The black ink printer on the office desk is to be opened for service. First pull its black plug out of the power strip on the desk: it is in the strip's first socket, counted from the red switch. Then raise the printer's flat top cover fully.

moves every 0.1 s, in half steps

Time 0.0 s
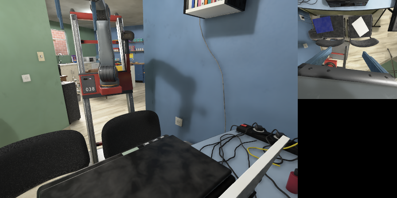C517 R422474441500600500409500458128e421432541

R500500500500500500460
R516508501500498498460
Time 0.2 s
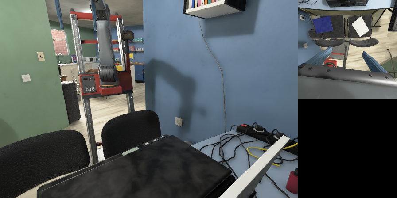C517 R423474440500600500409500458128e421432541

R542522502498496498460
R568536500496494496500
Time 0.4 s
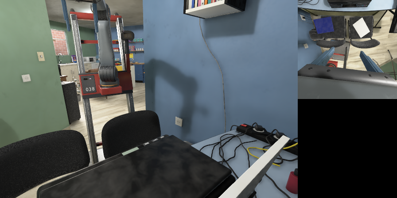C517 R428477441500600499410500456096e422432543

R586546502494492494460
R596552501494490492472
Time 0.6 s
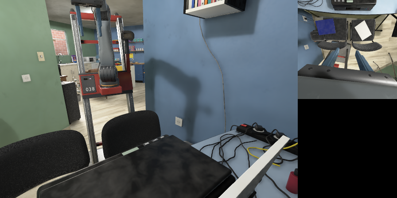C517 R438482441502600497411501454060e422432545

R600552503494488492500
R602554501496488492500
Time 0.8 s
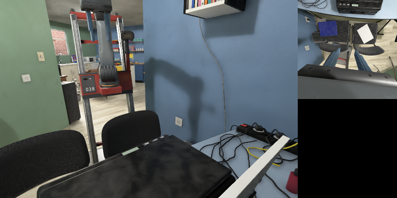C517 R448488441505600495414502450060e422432546

R604554503494490492500
R602556501494490492500
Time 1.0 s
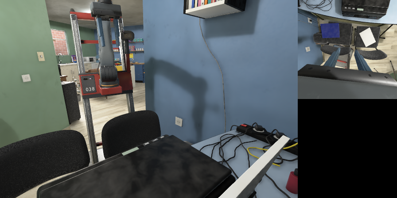C517 R459494441507600493416502447060e422432546

R602554503493490490500
R604556501493490490500
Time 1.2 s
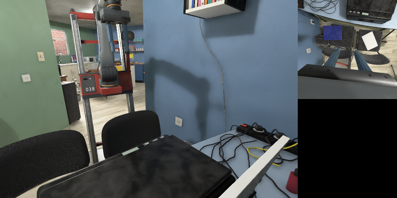C517 R470500441510599491418503443060e422432545

R604554503493490490500
R604554501496488492500
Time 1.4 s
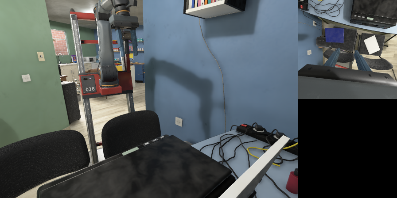C517 R481505442513599490420504440060e423432543

R602554501494488492500
R604556501494488492500
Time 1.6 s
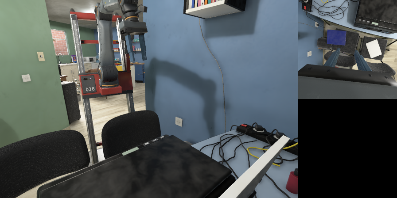C517 R492511442515598488423504437060e426433540

R602554503493490490500
R604556501493490490500
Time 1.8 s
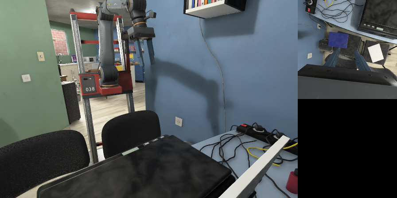C517 R503517442518598487425505434060e429433537

R602554503493490490500
R604554501494488492500
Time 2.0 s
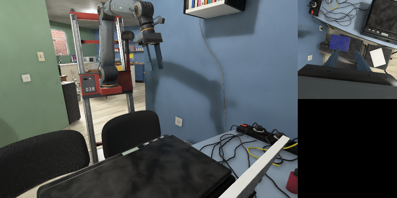C517 R514523442521597486428505431060e432434534

R604554501494488492500
R606556500494490492500
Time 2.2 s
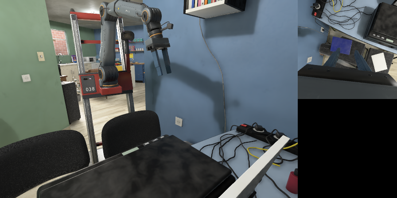C517 R525529443523596485431505428060e437435530

R604556501493490490500
R604556501493488490500
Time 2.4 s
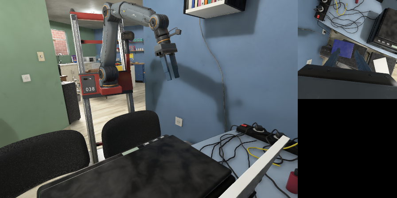C517 R536535443526595484434505425060e443437526

R602552501493488490500
R606554500494490492500
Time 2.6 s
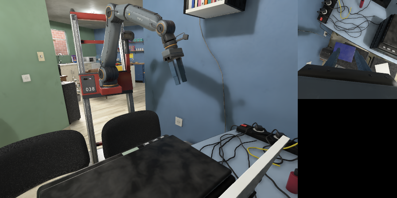C517 R546540443530594483437505422060e449439522

R604554501494490492500
R604556501494488492500
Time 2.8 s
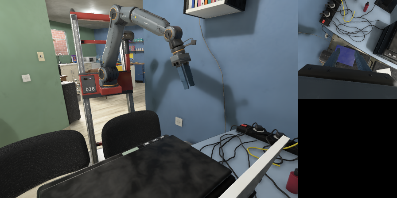C517 R557546443532593482440505420060e456442519

R602554501493488490500
R604554501493490490500
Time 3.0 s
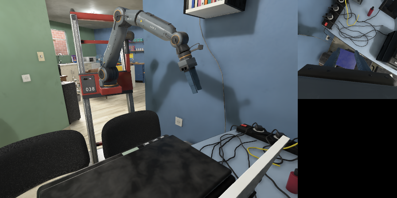C517 R568552444535592482444505417060e463446516

R604554501493490490500
R604554501494490492500
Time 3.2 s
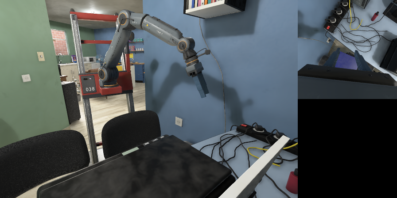C517 R579558444538590481447504415060e470451513

R604554501494488492500
R604556503494488492500
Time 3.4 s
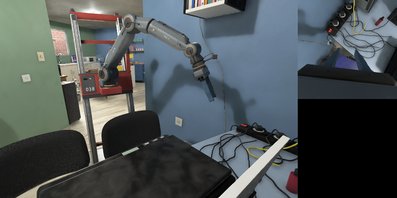C517 R590563444541589481451504413060e478457511

R604556503493490490500
R602554501493490490500
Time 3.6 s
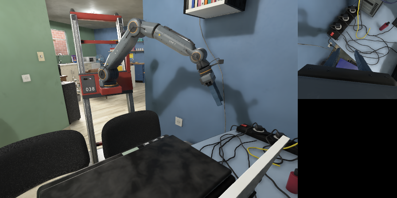C517 R601569445544588480454503411060e485463509

R604554501494488492500
R604554501494488492500
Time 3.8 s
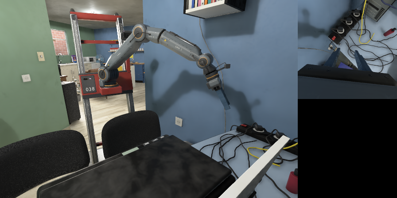C517 R612575445546587481458502409060e492471507

R602554501493490490500
R598552501493490490500
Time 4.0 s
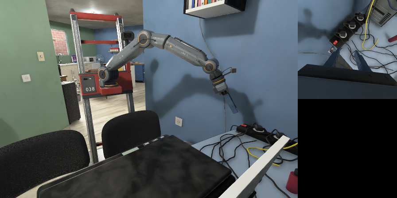C517 R623581446549585481462501408060e499480506

R590548499494490492500
R574538500496492494500
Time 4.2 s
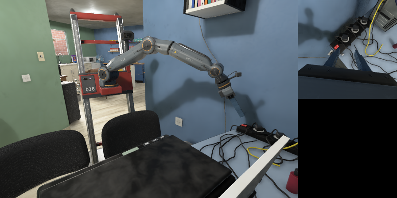C517 R632586446551584481465500406060e505490505

R554528499496494494500
R534516498
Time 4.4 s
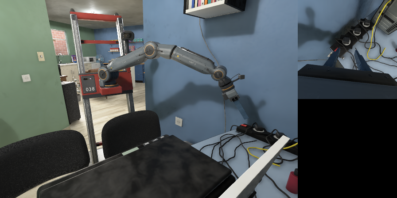C517 R637588446553583481467500406060e508497504

R522510499
R512506499
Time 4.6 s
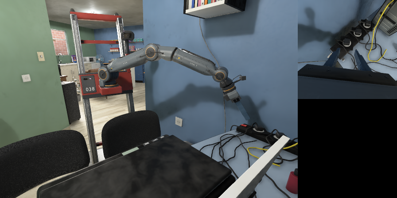C517 R639589446553582481467500406060e510500504

hold
hold
hold
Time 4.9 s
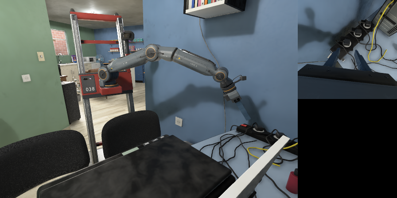C517 R639589446554582481467500406060e510501504

R514510495498500492500
R528522493495500484500
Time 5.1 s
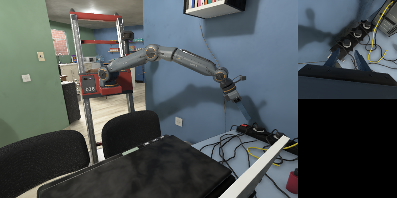C517 R640590445555581480467500406060e510501504

R532532492493500482500
R534526492493500482500
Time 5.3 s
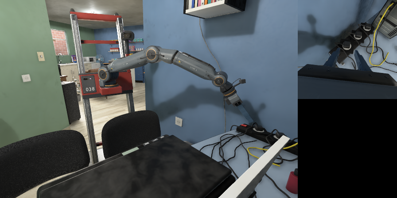C517 R643593445560577478467500406060e511504504

R536528492495500482500
R534530490495500484500
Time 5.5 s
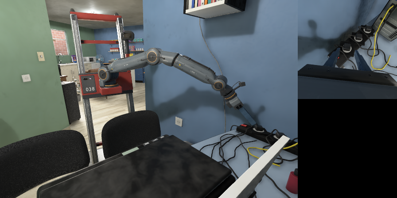C517 R647596444565573477467500406060e512508503

R530528490495500488500
R530524490498500492500
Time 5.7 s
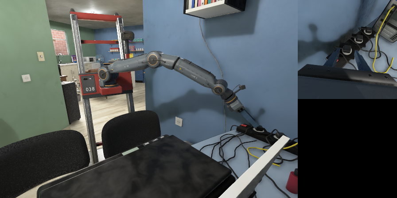C517 R651599443568569476467500406060e514512503

R526522493
R520520493
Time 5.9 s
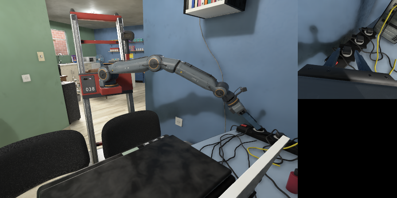C517 R653602442569569476467500406060e515518502

R512510497498500498500
hold
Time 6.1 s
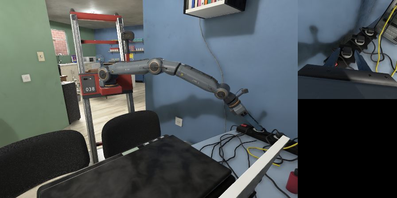C517 R655603441569568476467500406060e515522502

R500498500500500500460
R500500498500500500460
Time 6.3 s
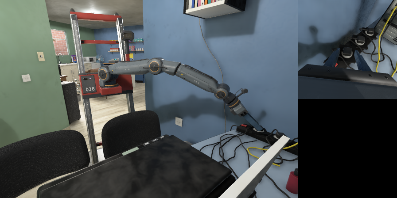C517 R655603442569568476467500406060e515522502

R500500498500500500460
hold
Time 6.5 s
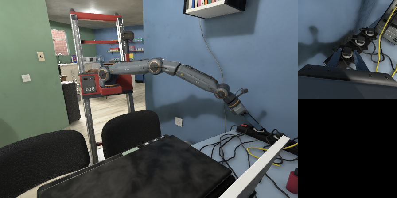C517 R655603442569568476467500406040e515522502

R498502498500502500460
hold
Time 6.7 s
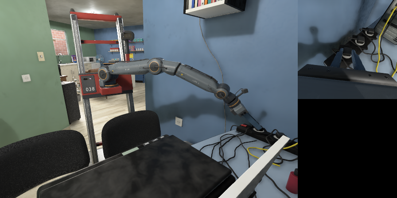C517 R655603442569568475466500406035e515522502

hold
R498502500
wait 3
R498502498
hold
hold
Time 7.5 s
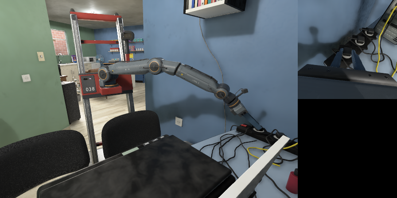C517 R655603442569568475466500406035e515521502

R498496498
R498488498
R498478498
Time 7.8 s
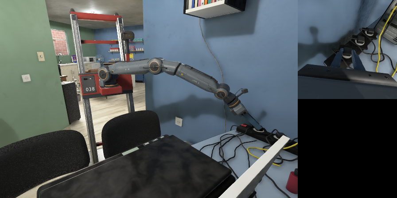C517 R655603442569568475466500406035e515521503

R498466498
R498450498
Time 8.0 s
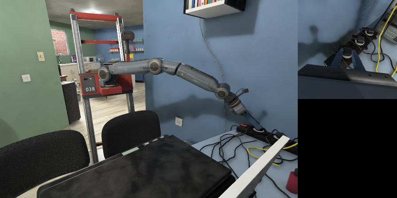C517 R655603442569568476466500406035e515521502

R498436500
R498436500
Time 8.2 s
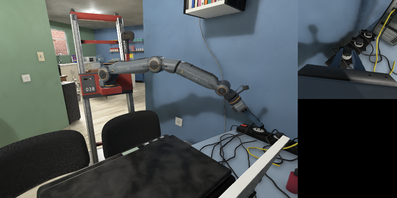C517 R655596441569568475466500406035e515517503

R498468500
R500484500
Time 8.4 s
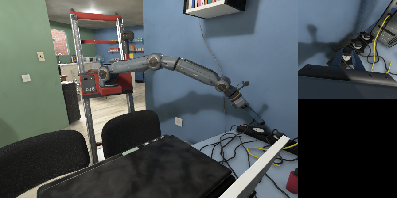C517 R655592441569568475466500406035e514514503

hold
hold
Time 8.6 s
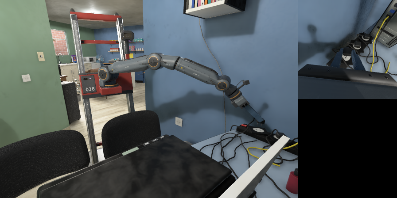C517 R655591441569568475466500406035e514514503

hold
R485500479502504502500
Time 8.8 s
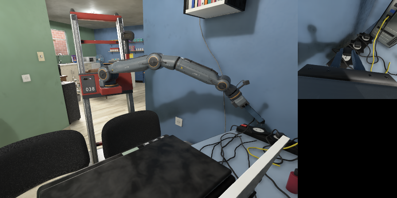C517 R654591441569568475466500406035e514514503

R468502458502510506500
R457502442504514508500
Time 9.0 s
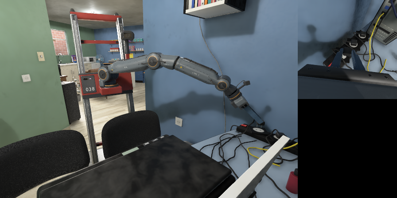C517 R650592436566570473462500408035e513513502

R455504438505516510500
R455512438505516510500
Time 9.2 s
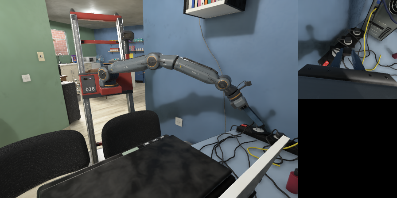C517 R646592429562573470456501410035e512513499

R459524448502514508500
R472536465500510506500
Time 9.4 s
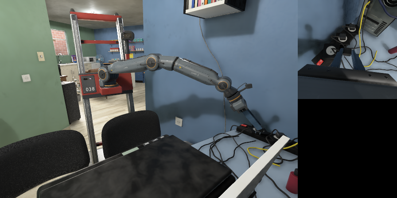C517 R642595424559575468452500412035e511515497

R485540481500506504500
R496544494
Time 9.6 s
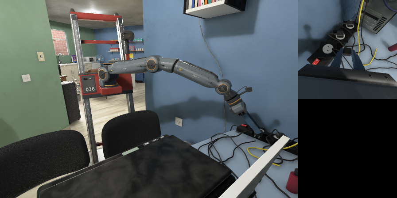C517 R641600423557575468451500413035e511518496

R498542498
R500534500
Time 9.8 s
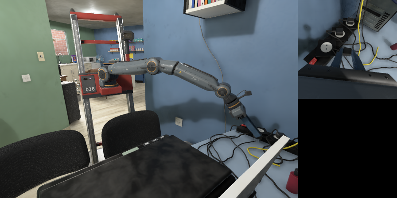C517 R640604422557575467451500413035e512521496

R500526500500500498519
R500514500
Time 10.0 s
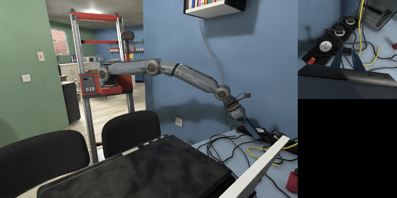C517 R641606422558575467450500413035e512522496

hold
hold
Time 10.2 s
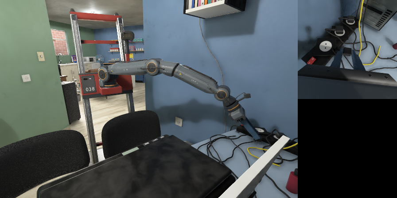C517 R641607422558575468450501413043e512522496

hold
hold
hold
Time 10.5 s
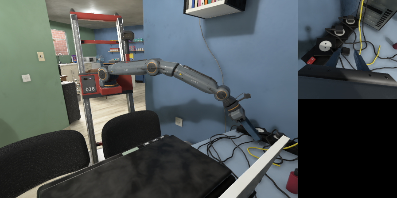C517 R640607422558575467450500413054e512522496

hold
R492474506500500502506
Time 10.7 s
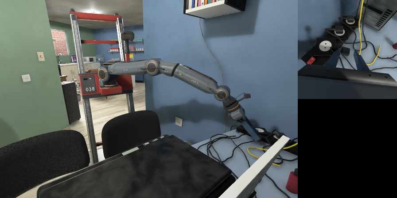C517 R640607422558575468450500413060e512522496

R481446511
R464418510502504500500
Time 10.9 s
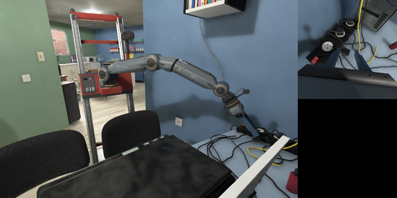C517 R638600424557575467450500413060e511515496

R446418503504508500500
R425424492508516498500
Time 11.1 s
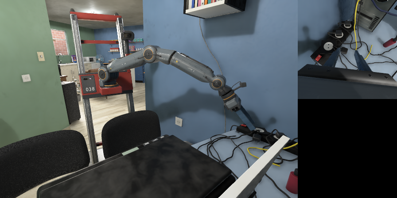C517 R632591424557575466447502415060e507503498

R409442479514526495500
R398456469516530495500
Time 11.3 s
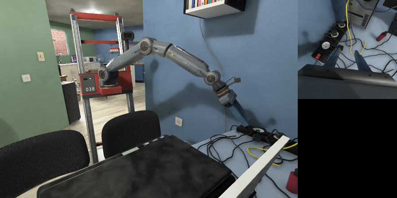C517 R621585421555575465439508421060e502491498

R396464467516532495500
R394468465516534497500
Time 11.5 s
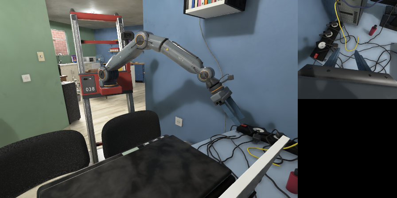C517 R610582418553576462430514430060e496482498

R394468465516532497500
R394468463516532495500
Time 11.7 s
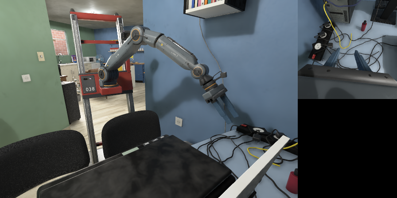C517 R599578414549578461423519439060e490475498

R394468463518534495500
R396468465518534495500
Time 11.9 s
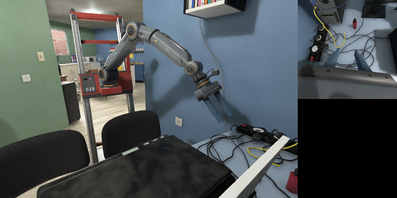C517 R591575411547579460418523448060e484470497

R394468465516532495500
R396468465516532497500
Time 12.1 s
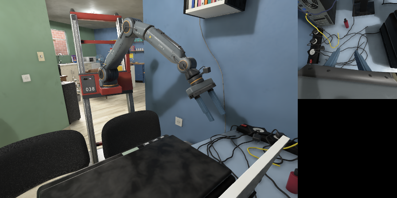C517 R577571407544580459412529462060e478464498

R396470463516532497500
R396474457518534495500
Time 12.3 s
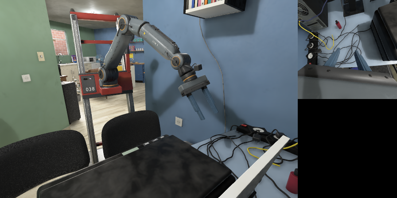C517 R565568403540582459409532475060e473460498

R396478455518534495500
R397484451516534495500
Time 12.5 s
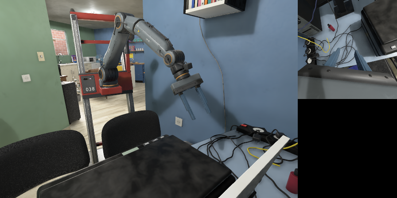C517 R554566398537584460407535489060e468458497

R397486447516534495500
R401492441516534495500
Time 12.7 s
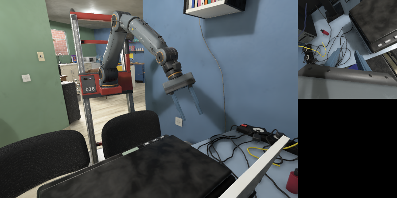C517 R544565392534585460407538502060e463456495

R405494439516532495500
R404502435516532495500
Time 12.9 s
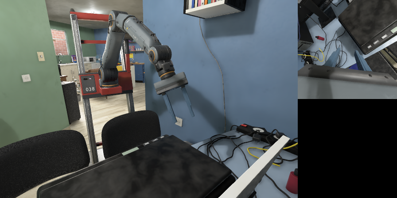C517 R533564386531587462409539515060e460456493

R406506433516534495500
R410506433516534495500
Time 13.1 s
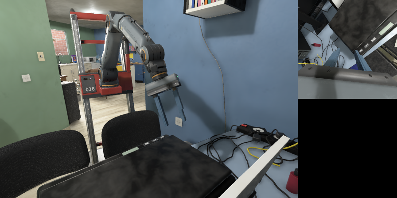C517 R524565378528589463413540529060e457458489

R410508431516532495500
R410510429516532495500
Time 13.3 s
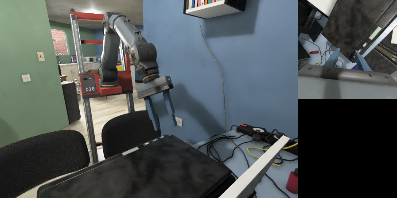C517 R514566371526590466418539541060e454460484

R412510430516532495500
R410508431514532495500
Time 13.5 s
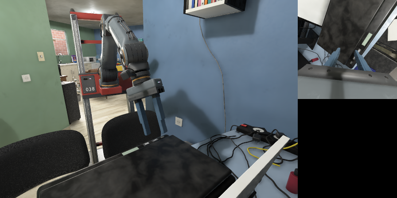C517 R505567364524592468424538553060e451464479

R412508432514532495500
R419508436514530495500
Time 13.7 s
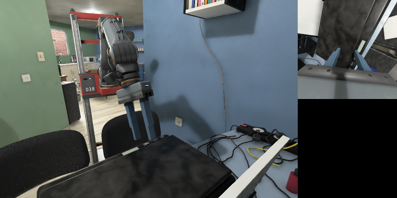C517 R495568356522593470432536564060e448467474

R427508442512528495500
R442506455510522495500
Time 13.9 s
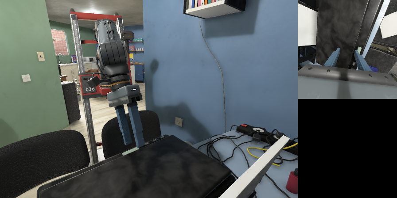C517 R488568351521594472439534571060e445472469

R458504466506516498500
R477502481504508500500
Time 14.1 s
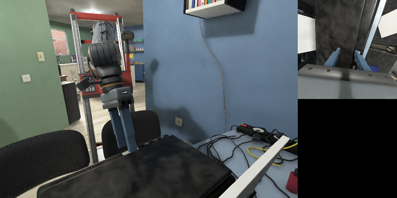C517 R484569348520594474443533575060e444475465

R490500493502504500500
R496500496
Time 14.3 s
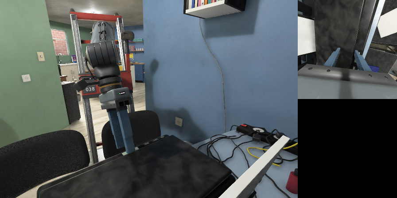C517 R483569347520595474444533576060e443476464

hold
hold
hold
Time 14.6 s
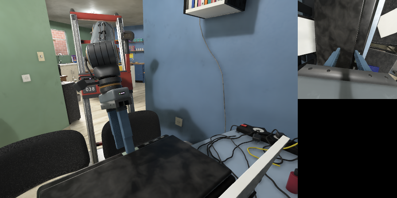C517 R483569347520594474444533576060e443477464

R490514501502502504500
R480528501504506506500
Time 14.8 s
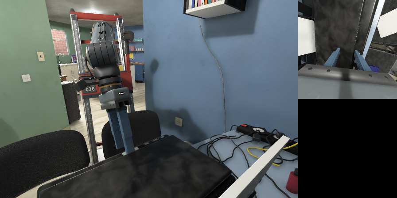C517 R483570347519595474444532576060e443477464

R486534499
R498530496502502502500
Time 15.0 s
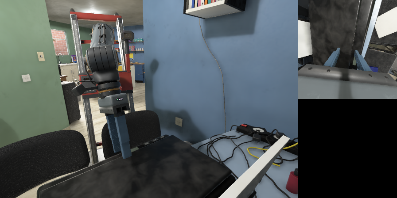C517 R481574347517595475445530578060e443479463

R508522492
R509514487
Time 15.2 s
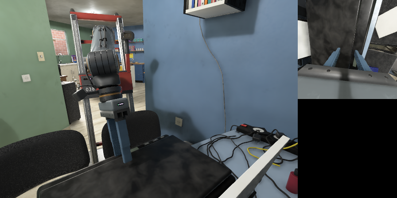C517 R482576346517596476445529578060e444481462

R509506487
R509502487
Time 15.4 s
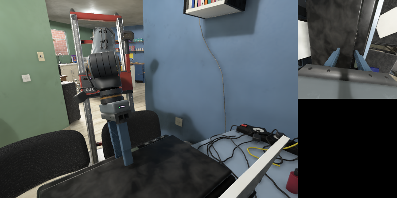C517 R483577345517596476445529578060e445483460

R508500492
R506500492
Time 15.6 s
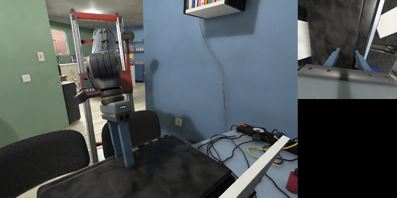C517 R483577344516596477445528578061e445484460

R506496492
R506492492
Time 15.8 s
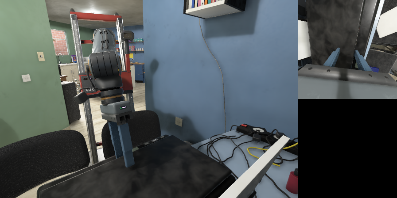C517 R483577344516596477445528579062e445485459

R506484492
R506478492
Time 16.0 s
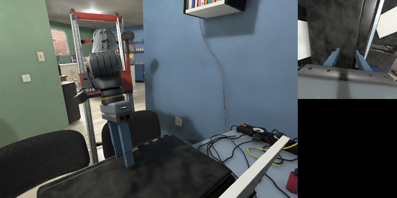C517 R483577344516596478445527579063e445485459

R506472492
R505470490
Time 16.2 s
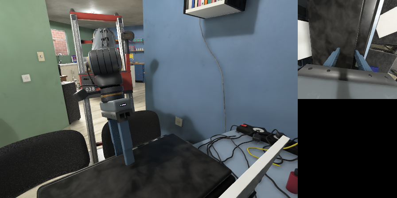C517 R483575344516596478445527579062e445485459

R507466490
R507466490
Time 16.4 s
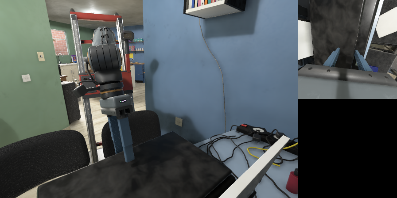C517 R483572344516596478445527579063e445484460

R507476490
hold
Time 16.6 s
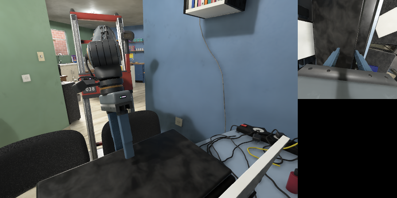C517 R483570344516596478445527579063e445484460

hold
R500496500492500496500
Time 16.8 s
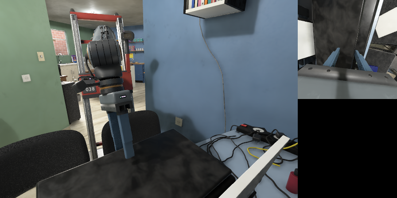C517 R483570344516596478445527579063e445484460

R494500508488500493500
R494510508485500491500
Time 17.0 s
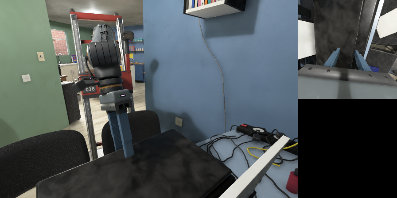C517 R483570344518595474445531577060e444480462

R498522502485500489500
R504520494483500489500
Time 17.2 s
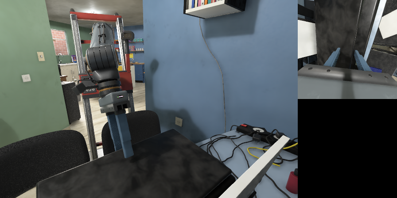C517 R483572345521593469446537576060e443476464

R503510490483500489500
R507490490487500491500
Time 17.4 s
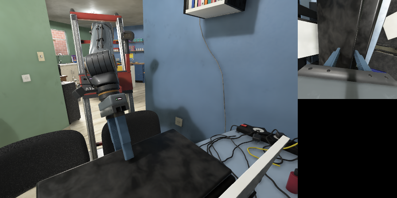C517 R483573344525590464448544573060e442474466

R507472490490500493500
R509448489485500491500
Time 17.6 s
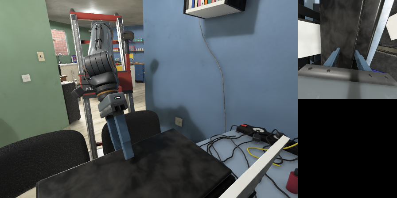C517 R484572343527588461449548572062e441473467

R511426485481500489500
R517414477483500489500
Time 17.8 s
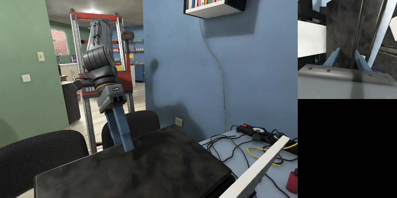C517 R484564342531584456451554568062e440469470

R521410471485500489500
R528406460483500489500
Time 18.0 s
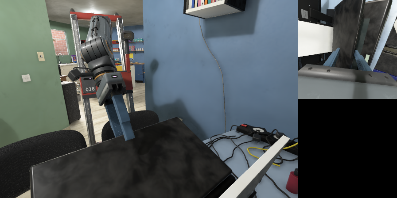C517 R486555340534581452453559566062e439466472

R534406454483500489500
R537410450483500489500
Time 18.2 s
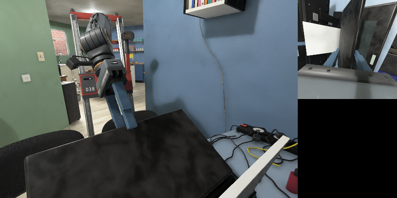C517 R489546336536577448455563563061e439466472

R541416446483500487500
R543426444483500489500
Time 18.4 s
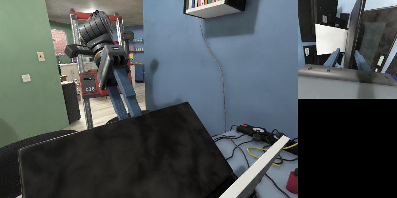C517 R493537330539573444458569559061e440467471

R543436444483500489500
R543446444483500489500
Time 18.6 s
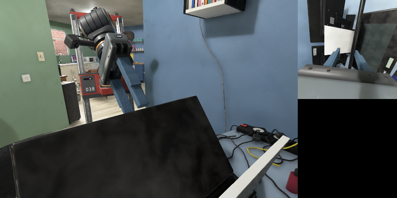C517 R497530325542569440460573556061e441470469

R541456448485500489500
R536466452487500491500
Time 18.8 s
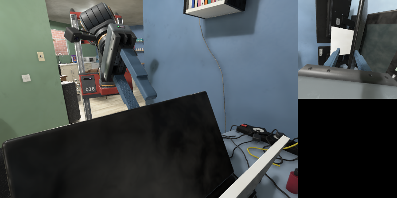C517 R501526319544564437463577552061e443475466

R530474460490500493500
R524482469492500494500
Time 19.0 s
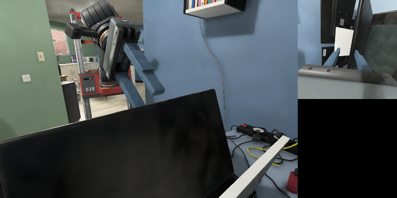C517 R503524316545562436464579550061e444479463

R521486475492500494500
R517490481
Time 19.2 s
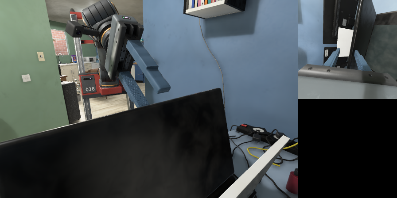C517 R505522313546559434465581548061e445481461

R513494485
R508496492498500498500
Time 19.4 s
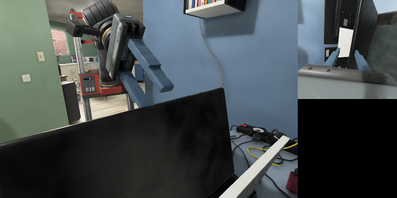C517 R506521312546559434466581548062e445483460

R508496492
hold
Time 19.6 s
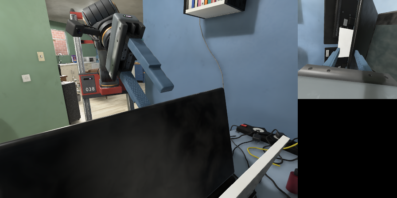C517 R506521312546559434466581548062e445484460

hold
R495486510
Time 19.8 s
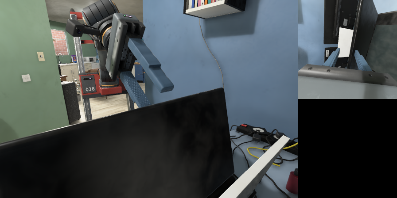C517 R506521312546559434466581548062e445484460

R480474531
R463462554
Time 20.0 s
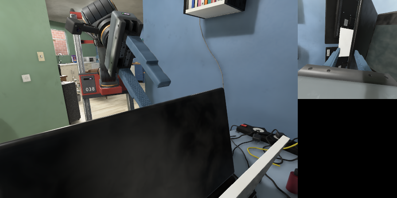C517 R504519315547558433466582547060e444477464

R455464564
R455462564
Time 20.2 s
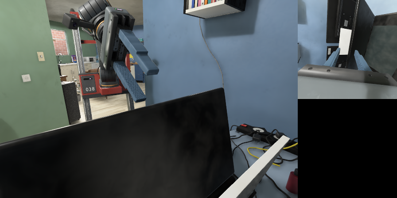C517 R500515321547557433467582546060e441468471

R459466558
R468476546
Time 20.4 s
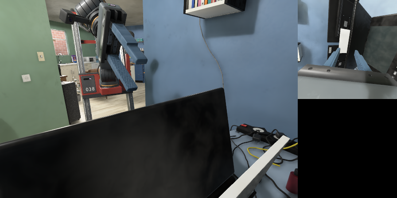C517 R495511327547557432467582546060e438460478

R478482535
R487492519
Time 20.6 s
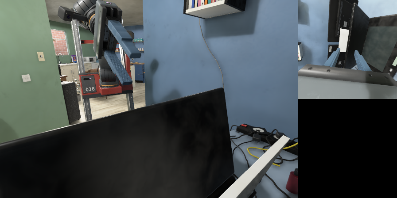C517 R493509331547557433467582546060e436457481

hold
hold
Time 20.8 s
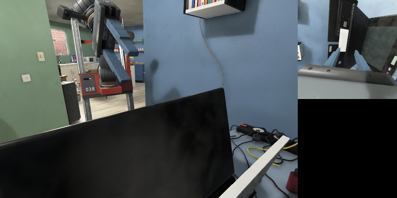C517 R492509332547557433467582546060e436456482

hold
hold
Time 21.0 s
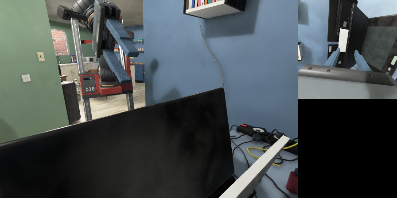C517 R492509332547557433466582547060e436456482

hold
hold
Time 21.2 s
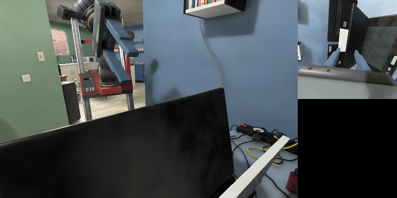C517 R492509332547557433466582547060e436456482

hold
hold
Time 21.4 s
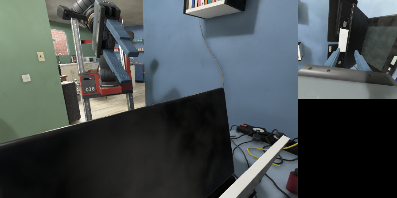C517 R492509332547557433466582547060e436456482

hold
hold
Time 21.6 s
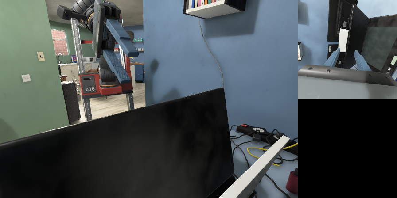C517 R492509332547557433466582547060e436456482

done
